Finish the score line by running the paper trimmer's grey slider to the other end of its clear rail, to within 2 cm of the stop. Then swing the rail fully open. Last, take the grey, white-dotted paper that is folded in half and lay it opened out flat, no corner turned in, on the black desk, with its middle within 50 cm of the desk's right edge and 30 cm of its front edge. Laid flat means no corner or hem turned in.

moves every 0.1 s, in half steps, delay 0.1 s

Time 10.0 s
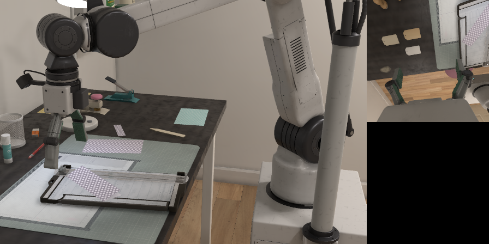C520 R443606488500600500522500598126e553519548

hold
R500494500
R500482500e500482500
R500464500e500464500
R500446500e500448500
R500434500e502442500
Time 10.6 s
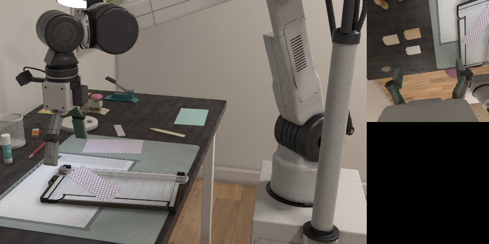C520 R443603488500600500522500598126e553517548

R500434500e502442500
R500440500e502444500
R500444500e500444500
R500446500e500444500
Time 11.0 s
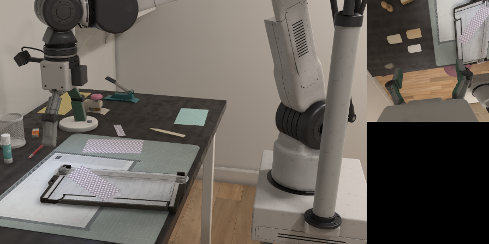C520 R443593488500600500522500598126e553508548

R500454500e498444500
R500470500e498458498
hold
hold
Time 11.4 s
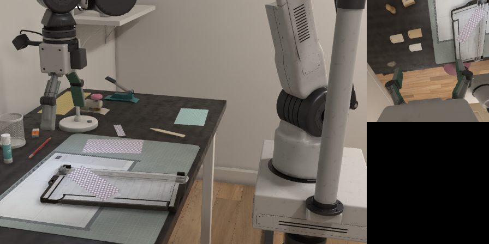C520 R443585488500600500522500598126e553499548

hold
hold
R483506504496504503492
R463518509489510507470
R442540527478520511500
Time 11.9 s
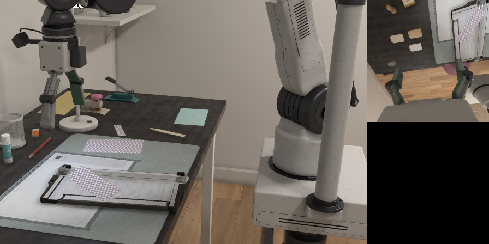C520 R443585488500600500522500598125e553498548

R434558546472528517468
R458568575467532520500
R490572597467532520484
R526568614471528519500
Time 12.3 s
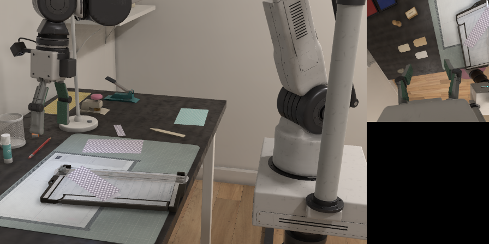C520 R434593494491599487534515593084e552498551

R548566619476526515484
R557564620478524513500
R561566621478522513484
R558570618478522513500
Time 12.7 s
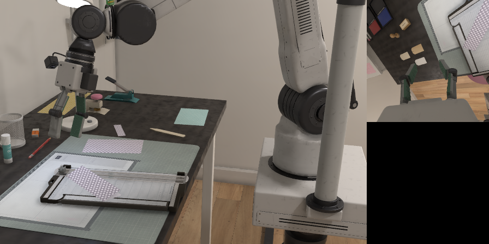C520 R439604513479594474545533583061e562494560

R554576618478522513490
R546582615480522512500
R540588614480522512495
R535594609480522512500
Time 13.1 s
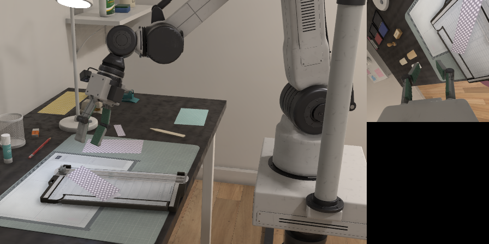C520 R447616532468588465552547572045e568493565

R529598606480522512496
R522596598480520512500
R517590587483518510500
R512572568489514507500
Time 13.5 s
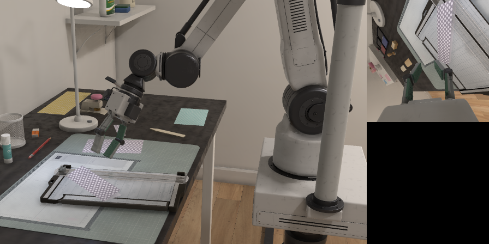C520 R452632549458581459556559559036e559495569

R510552548494510503500
R507530527496506501500
R502516514
R501506506
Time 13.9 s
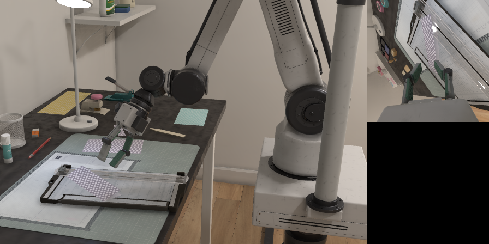C520 R454642558452577457557564551036e547499574

hold
hold
hold
R496518498
R495536495
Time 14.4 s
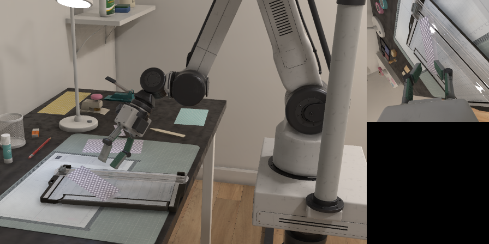C520 R454642559452577457557564551036e547499575

R489550493
R487554488
R482542484
R478528481
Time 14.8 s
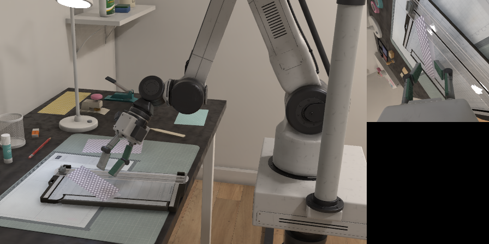C520 R453649558452576457557564551036e538503576

R476512479
R478504479500500500464
R484502486
hold
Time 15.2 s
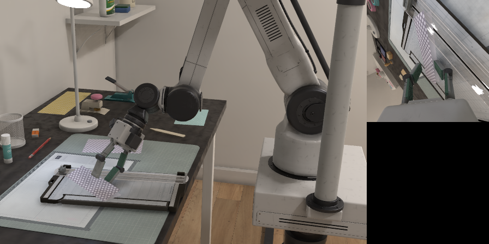C520 R449652555452577457557564551035e533506575

R496500498
hold
hold
hold
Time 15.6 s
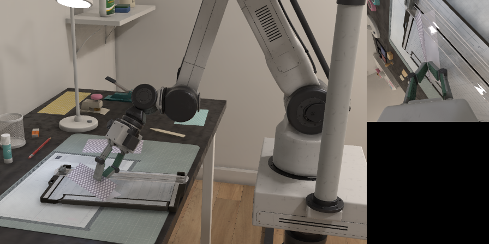C520 R448653554452577457557564551003e532506574

hold
hold
R499498496505500495500
R497494492509500489500
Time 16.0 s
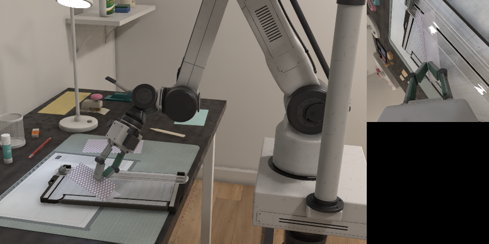C520 R448653554452577457557564551002e532506574

R494488485519500480500
R493484479524500473500
R489482472528500467500
R486482468533500464500
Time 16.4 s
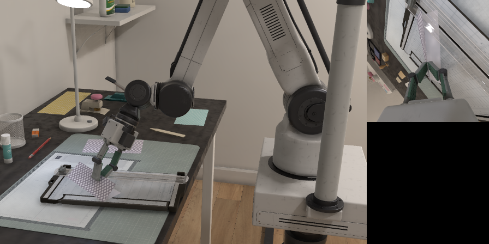C520 R447651552459584464563555556002e536504571

R482484467535500462500
R478488467537500460500
R474494468537500458500
R471500470537500458500
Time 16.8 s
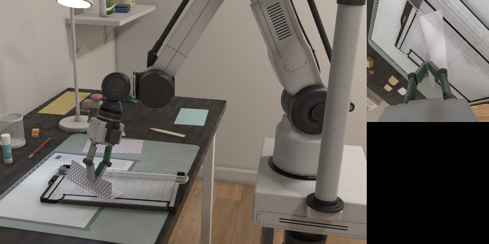C520 R445649547478596480571529564002e539502564

R471506472537500458500
R471512474537500458500
R473518476536500458500
R474522479535500460500
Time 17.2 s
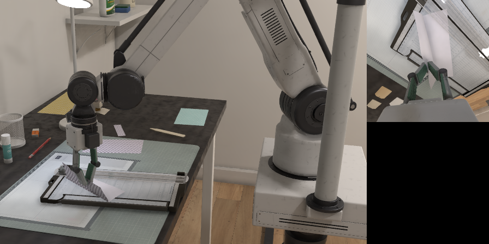C520 R440649542501600501575499567002e530508557

R480524483531500464500
R486522486526500471500
R491516491519500480500
hold
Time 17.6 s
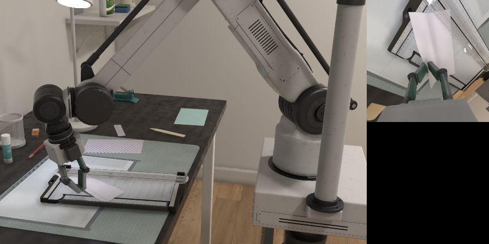C520 R437653539521596519571472564002e517518550

hold
R500500500500500498525
hold
hold
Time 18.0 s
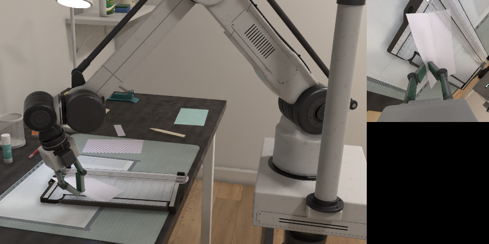C520 R436654539526594523570466562005e514521548

hold
hold
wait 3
R495480495
R487458492502502502500
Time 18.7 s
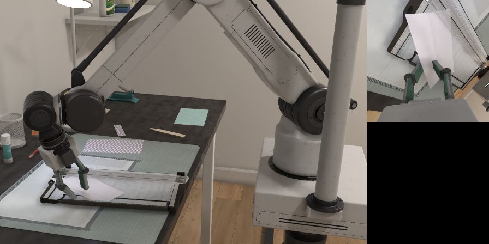C520 R436654539526594523570466563028e514521549

R475442505507514509500
R463440522514526518500
R456456547523540527500
R454474563528548534500
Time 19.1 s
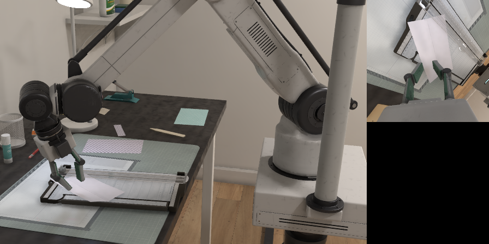C520 R433646539524594524575467557028e517519549

R454490575530552536500
R454496579531554538500
R456498581531554538500
R458500581531554538500
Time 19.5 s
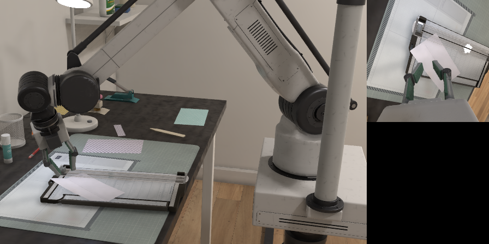C520 R425643550514593533593476529028e517518552

R459502582530552536500
R465506582528546534500
R477512572521532525500
R489516555512518514500
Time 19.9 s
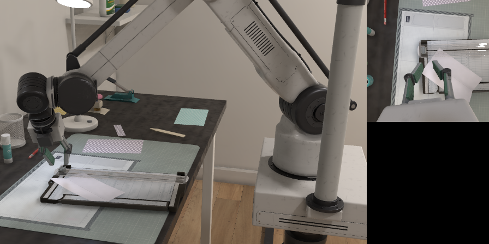C520 R419643563507589545600493497028e515520554

R496514536505508507500
R499510520
hold
hold
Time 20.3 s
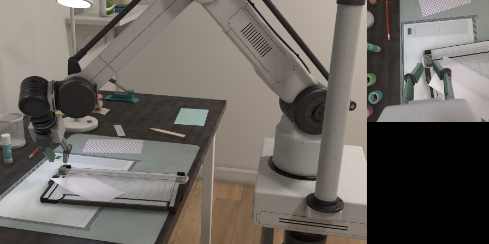C520 R417645571506587549599500489028e513521556

hold
R500500500
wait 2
R501512506
R502526514
R503536521
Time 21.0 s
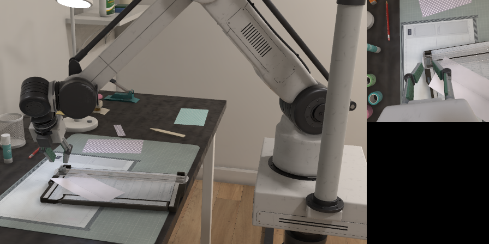C520 R417646571505587550599500489028e513521556

R503538521
R502532518
R502526514
R501516510
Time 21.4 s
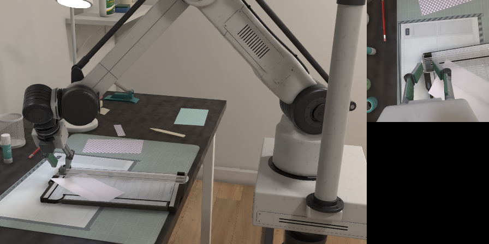C520 R418652574505587550599500489028e510523557

hold
hold
R500502500500500500472
hold
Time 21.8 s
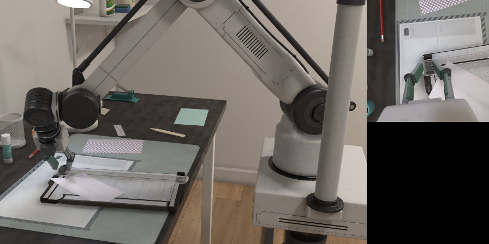C520 R418654576505587550599500489028e509524557

R500500500
hold
hold
hold
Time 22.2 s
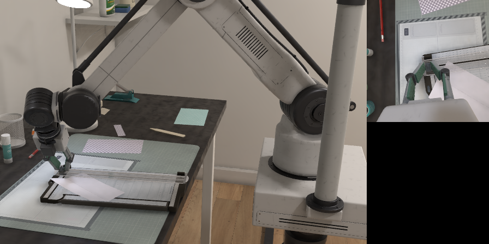C520 R418654576505587550599500489017e509524557

R504500499
R519500496
R541500495
R567500492
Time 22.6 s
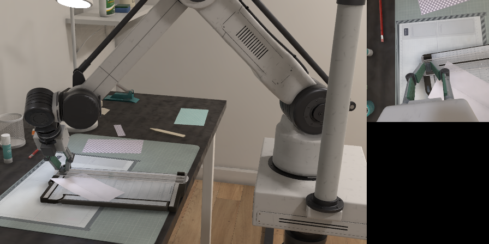C520 R418654575505587550599500489016e509524557

R590500489
R606500487
R615500486
R619500485
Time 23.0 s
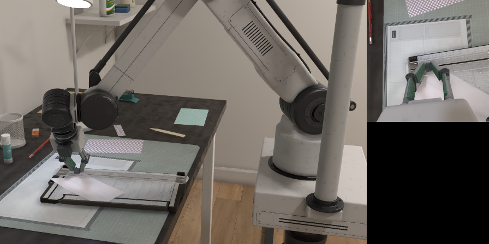C520 R431654574505587550599500489016e515518556

R619500485
R621500485
R621500485
R621500485
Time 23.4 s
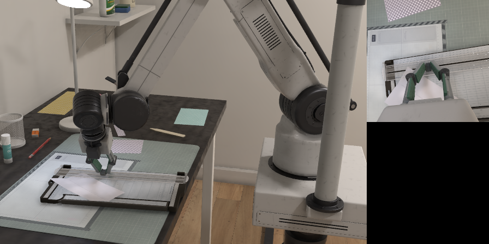C520 R450654572505587550599501489016e524512555

R621500485
R619500485
R621500485
R619500485
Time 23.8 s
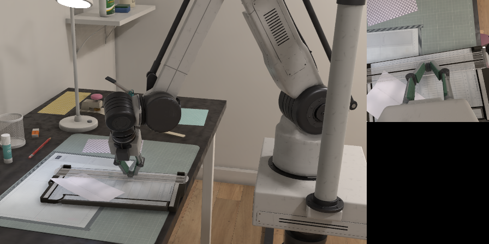C520 R470654570505587550599501489016e533506554

R619500485
R613500486
R604500487
R584500488
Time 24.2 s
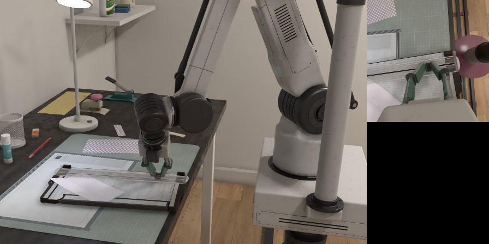C520 R489654568505587550599501489016e541502553

R562500492
R537500495
hold
hold
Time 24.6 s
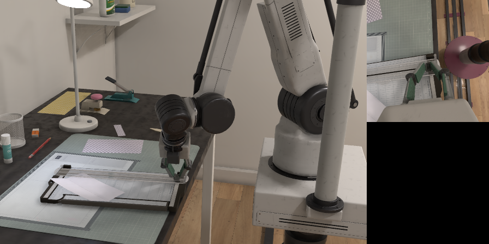C520 R501654566505587550599501489016e546500552

hold
hold
R500498500496500500500
R500496500492500499500
R500496502484500500500
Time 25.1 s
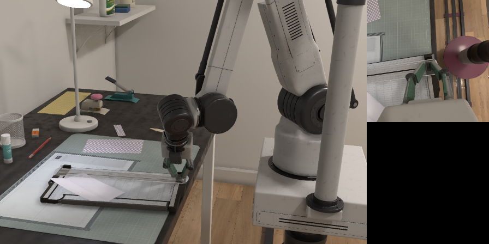C520 R502654566505587549599501489016e547500553

R500494504478500501500
R499492506471500504500
R501490508465500504500
R503488510459500505500
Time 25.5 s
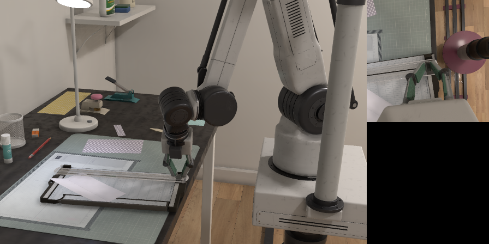C520 R501653567504592539599500489016e552497557

R502488512453500506500
R502488514447502507500
R502488516443502507500
R502488518438502508500
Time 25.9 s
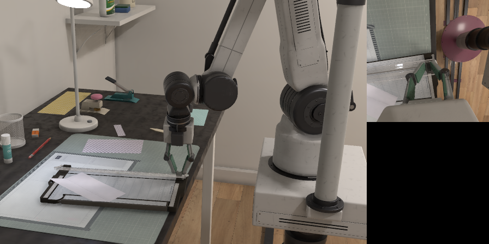C520 R502651568502599514599499489016e563494565

R501490520438500508509
R501490522440500509500
R501492524449500508500
R501492524463500505500
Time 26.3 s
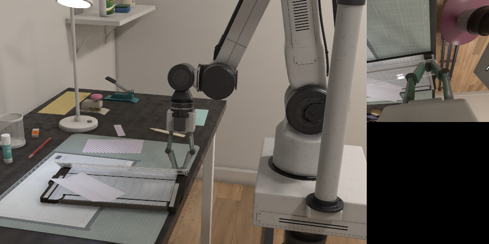C520 R502649571498598479599500489017e566493572

R503494527475500503500
R505496527484500502500
R503500527486500502500
R503502527488500500500
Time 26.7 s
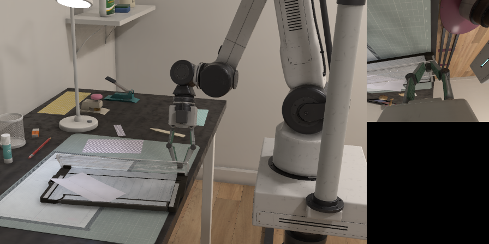C520 R503648575495592461599500489017e562494577

R503506527488500500500
R503508527490500501500
R503510525490500501500
R503512523490500501500
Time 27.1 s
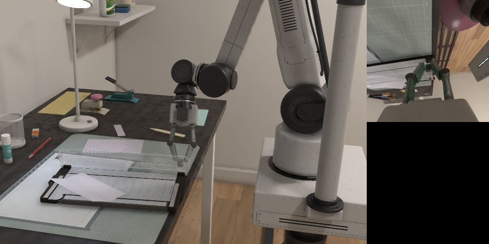C520 R503649579495589455599500489017e559496582

R502512518492500501500
R502508514494500499500
R502504512
hold
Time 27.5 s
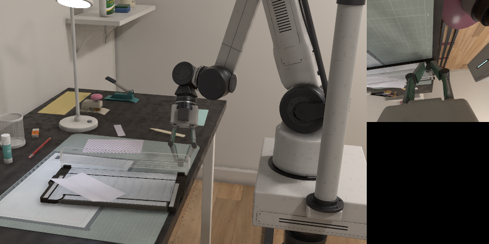C520 R503650583494586450599500489017e554498587

R499502506500500500513
hold
hold
R500500500
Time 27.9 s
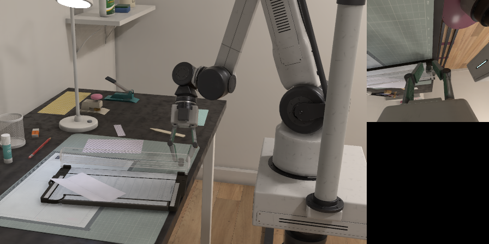C520 R503651584494586450599500489030e554498587

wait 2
R501480508
R500458516502500500500
R488434513512496500500
R472422500524490499500
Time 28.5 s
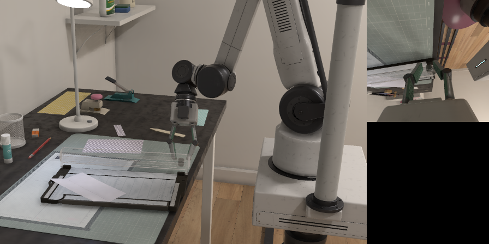C520 R503648585494586450599500489030e557497586

R449430475538484499500
R431444455550480500500
R415462437556476501500
R404470427559472499500
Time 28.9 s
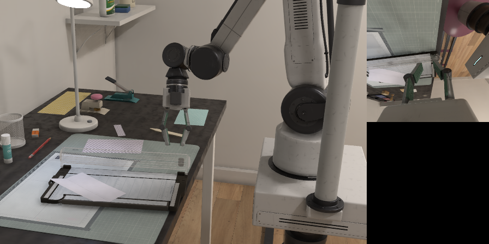C520 R497637583499594466600500496030e573492574

R391480420553466497503
R380488414543460493500
R370500413534456488500
R366510415524452483500
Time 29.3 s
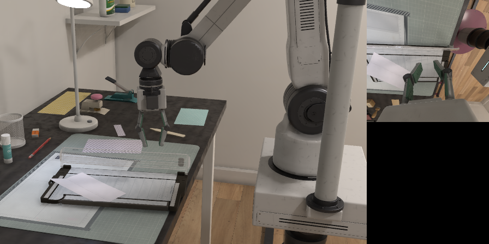C520 R481633571504600496599496514033e569492568

R365518417517450478503
R363520418513450475500
R365522421511450473500
R363522420511450473500
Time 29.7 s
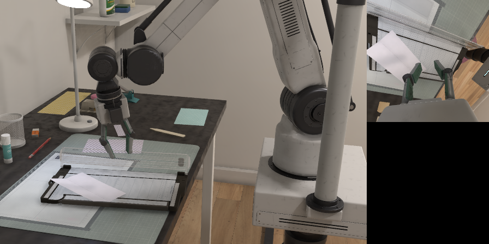C520 R459635557515598511590482539036e545499562

R371524423511452475504
R380526428509456479500
R406530444506466483500
R440536464505478491500
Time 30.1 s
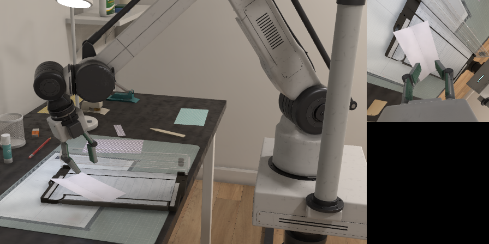C520 R438639544524594522573467560040e523513553

R470534482503488494500
R489524495
hold
hold
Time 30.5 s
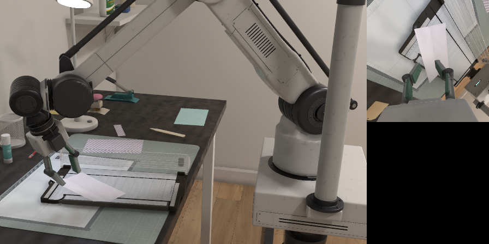C520 R430644540527593527565462566040e515521549

R500502500
hold
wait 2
R506514503500496500500
R509528505500494500497
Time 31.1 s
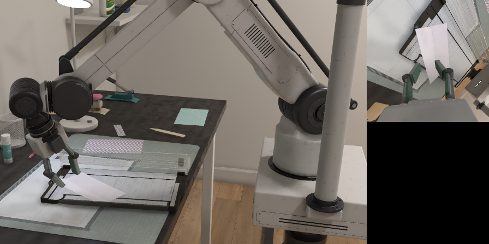C520 R430645540527593527565462566040e514521549

R513540508500492500500
R513544510
R513540510500496500500
R509532509
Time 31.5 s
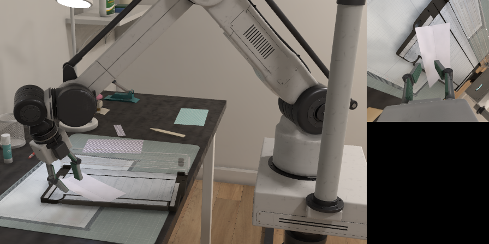C520 R432650541526593528563462568037e513522548

R505520505
R504510502
hold
R502502500500500500463
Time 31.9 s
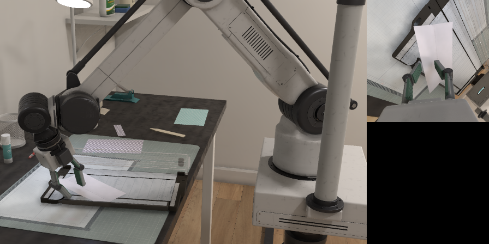C520 R433654542525593528562462569037e512523548

R500500500
hold
hold
hold
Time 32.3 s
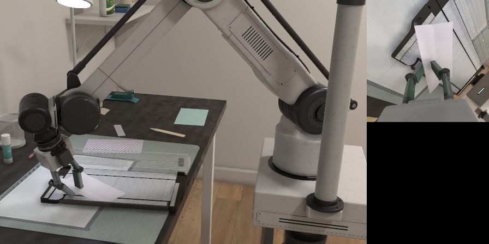C520 R433654542525593528562462569012e512523548

hold
hold
hold
hold
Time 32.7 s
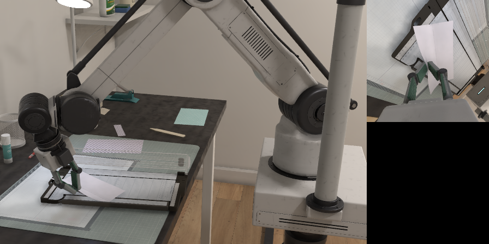C520 R433654542525593528562462569002e512523548

hold
R500496500
R506478501
R512452501
R520418502
R526390503
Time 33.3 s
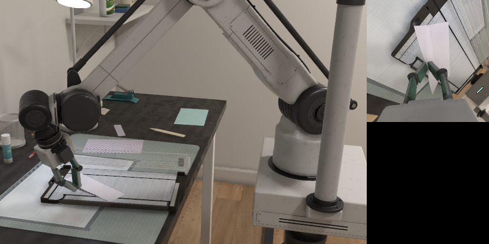C520 R434651542525593528562462569002e514521549

R533372512500504500500
R539368525500510500500
R548382550500520500500
R555402573500532500500
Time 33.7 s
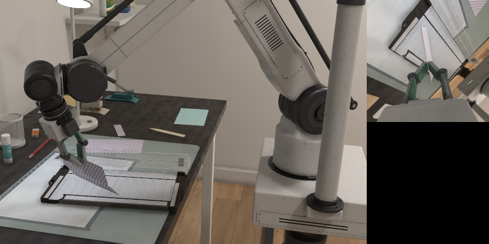C520 R438632544525593527563463568002e526511552

R557432594500542500500
R555460604500548500500
R555482610500550498500
R553492611502550498500
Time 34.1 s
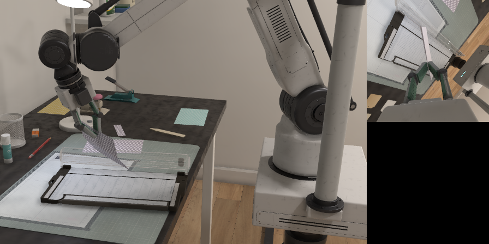C520 R447619557530593521576463554002e537503560

R553494611502550498500
R553496611502550500500
R553496611500550500500
R551498611500550500500
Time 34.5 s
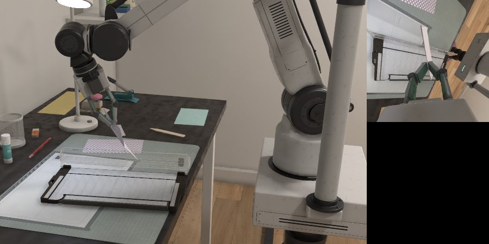C520 R455618575535593512588463530002e542501567

R551498611500550498500
R551496611502550498500
R549496607502550498500
R548496601502546500500
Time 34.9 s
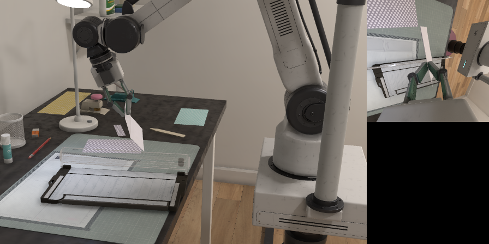C520 R463618593537593501593463505002e547499574

R538498583500538500500
R528498562500528500500
R516500536502518500500
R508500517
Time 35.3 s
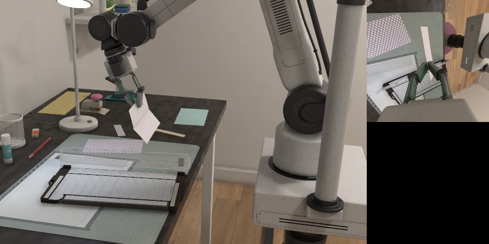C520 R470617608537593493591463484002e550498579

R503500506
hold
hold
hold
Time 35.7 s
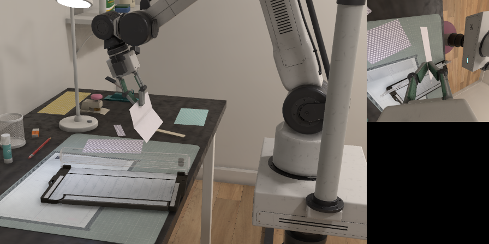C520 R471617610536593492591463480002e551498580

hold
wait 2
B500497500
B500488500
B500475500
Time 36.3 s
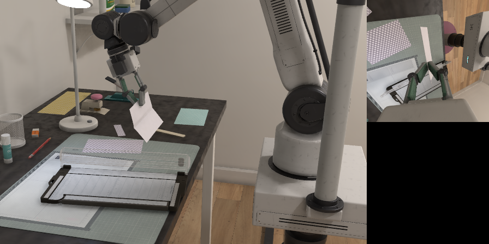C520 R471617611536593492591463480002e551498580

R502500502498500500500 B500463500
B500453500
B500445500
B500439500
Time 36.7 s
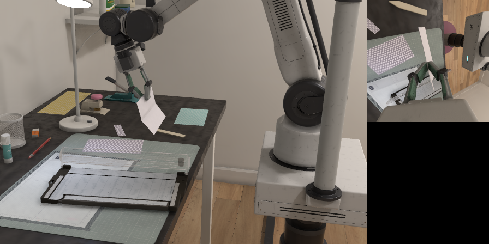C520 R475617627536593492591463480002e554498594

B500436501
B500436501
B500437500
B500441500
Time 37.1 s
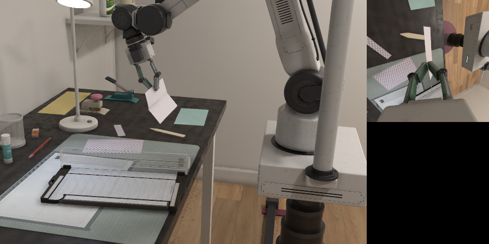C520 R481617654536593492591463480002e560498621

B500447500
B500456500
B500466500
B500478500
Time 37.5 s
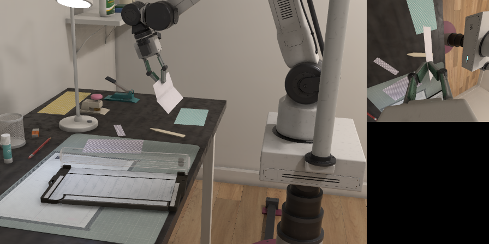C520 R485617675536593492591463480002e565498644

B500490500
R498500498
hold
hold
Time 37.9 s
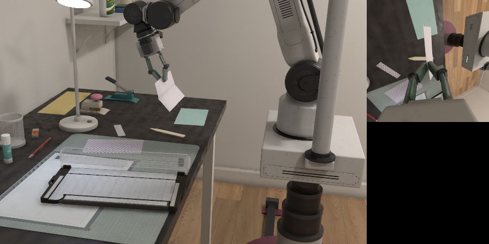C520 R486617679536593492591463480002e566498650

hold
R498512518
R493524539
R487542569
R483554589
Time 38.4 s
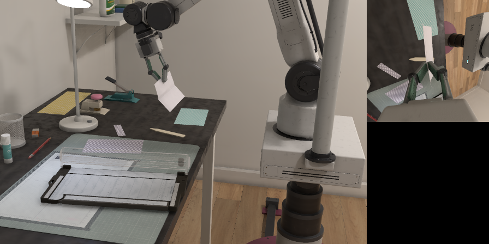C520 R486619681536593492591463480002e564499651

R481562602
R480566610
R480568612
R478570610
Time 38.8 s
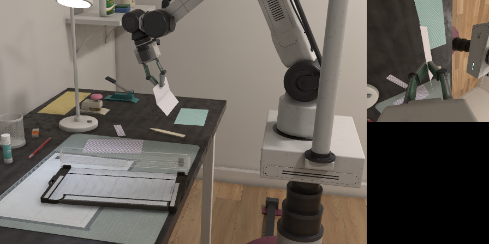C520 R483628697537593491591462480002e555504659

R476570598
R472568579
R468566559
R467566540
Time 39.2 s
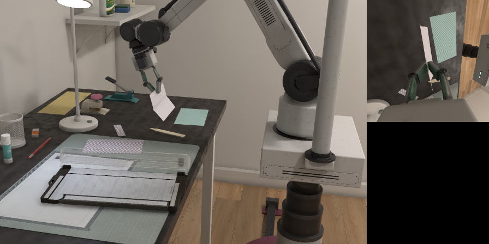C520 R479639713537593491590462480002e545513669

R465564526
R462562517
R464556512
R469548508
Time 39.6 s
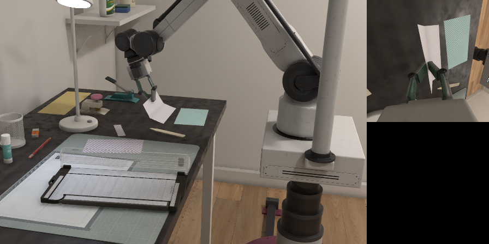C520 R473650718537593492591462480002e537521674

R479532503
R490516501500500500531
hold
hold
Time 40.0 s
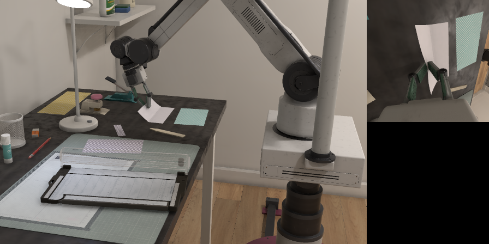C520 R469656719537593492591462480004e532526676

hold
hold
hold
R498498502
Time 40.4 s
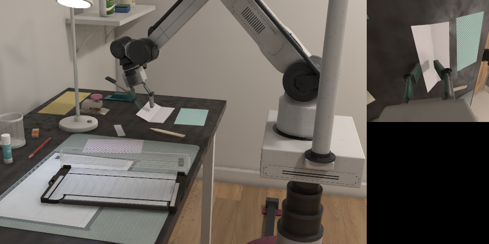C520 R469656719537593492590462480034e532526676

R494484501
R492470503501500504491
R504466499506500519500
R523474495508500535482
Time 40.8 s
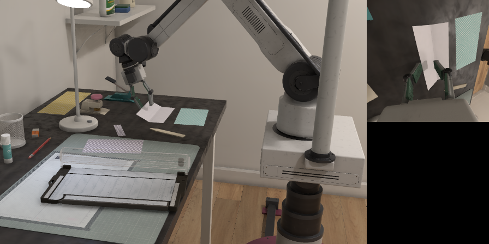C520 R468653719536593492591463480032e533525676

R539488491510500548500
R546502490512500552497
R539520491510500546500
R529534492508500533500
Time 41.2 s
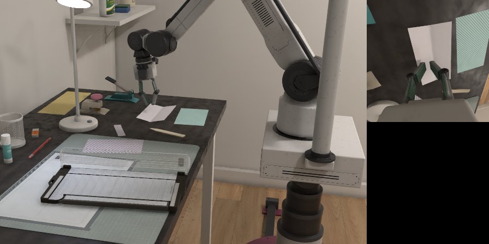C520 R474652718512599497597488479013e545514672

R517542496505500521500
R508542499
hold
R500516500
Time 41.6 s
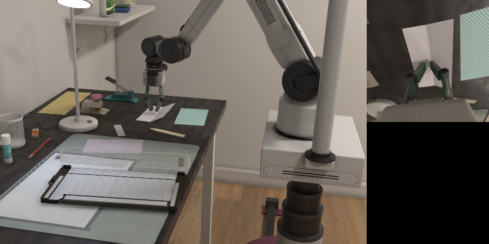C520 R477658718500600500598500479013e549512672

hold
hold
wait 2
R504500499
R508500497
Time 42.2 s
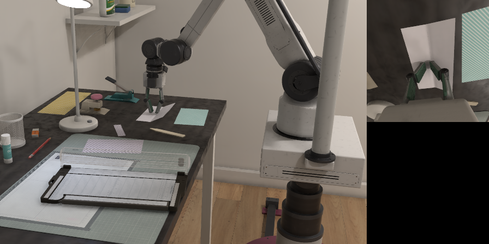C520 R477659718500600500598500479013e548512672

R512500498
R512502498
R512504498
R510506497
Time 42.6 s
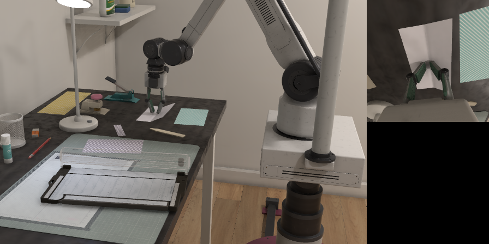C520 R478659717500600500598500479013e549512672

R506508499
R504510500
R500512500
R500512500
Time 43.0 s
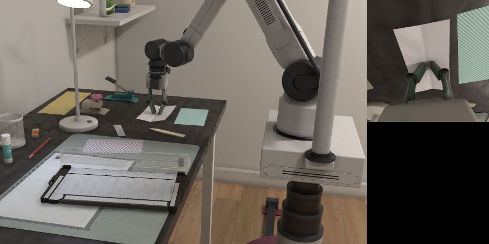C520 R479660717500600500598501479013e548512672

R500500500
hold
hold
hold
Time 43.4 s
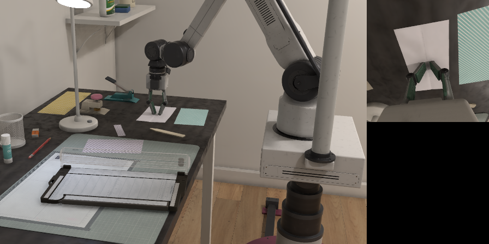C520 R480661717500600500598500479013e548512673

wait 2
R500498498
R500486498
R500468498500500500517
R502440498
R508416497500500500540
R521396495500500500540
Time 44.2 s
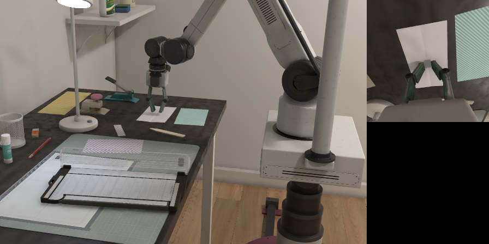C520 R480656717500600500598500479026e551510671

R537384493500500500540
R552384488500500500540
R564392486500500500540
R562414486500500500540
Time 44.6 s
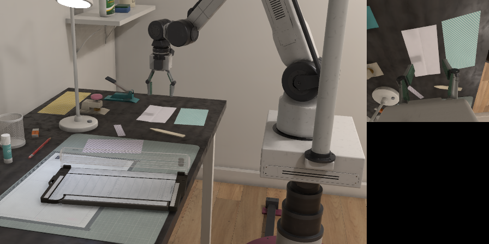C520 R484639716500600500598500479082e564501663

R554438487500500500530
R535464492
hold
hold
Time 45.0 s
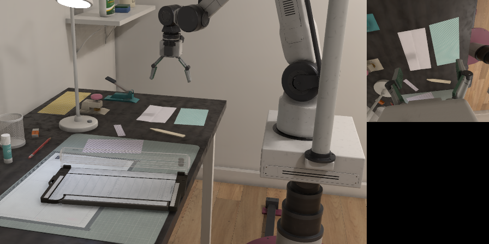C520 R493627714500600500598500479126e577496655

hold
hold
hold
hold
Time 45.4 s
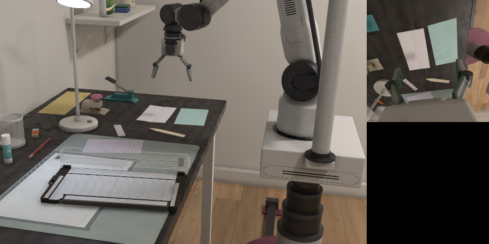C520 R494626714500600500598500479126e578495655

hold
hold
hold
hold
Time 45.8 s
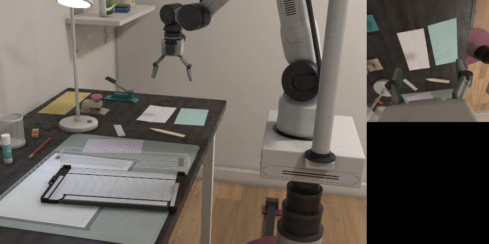C520 R494626714500600500598500479126e578495655

done
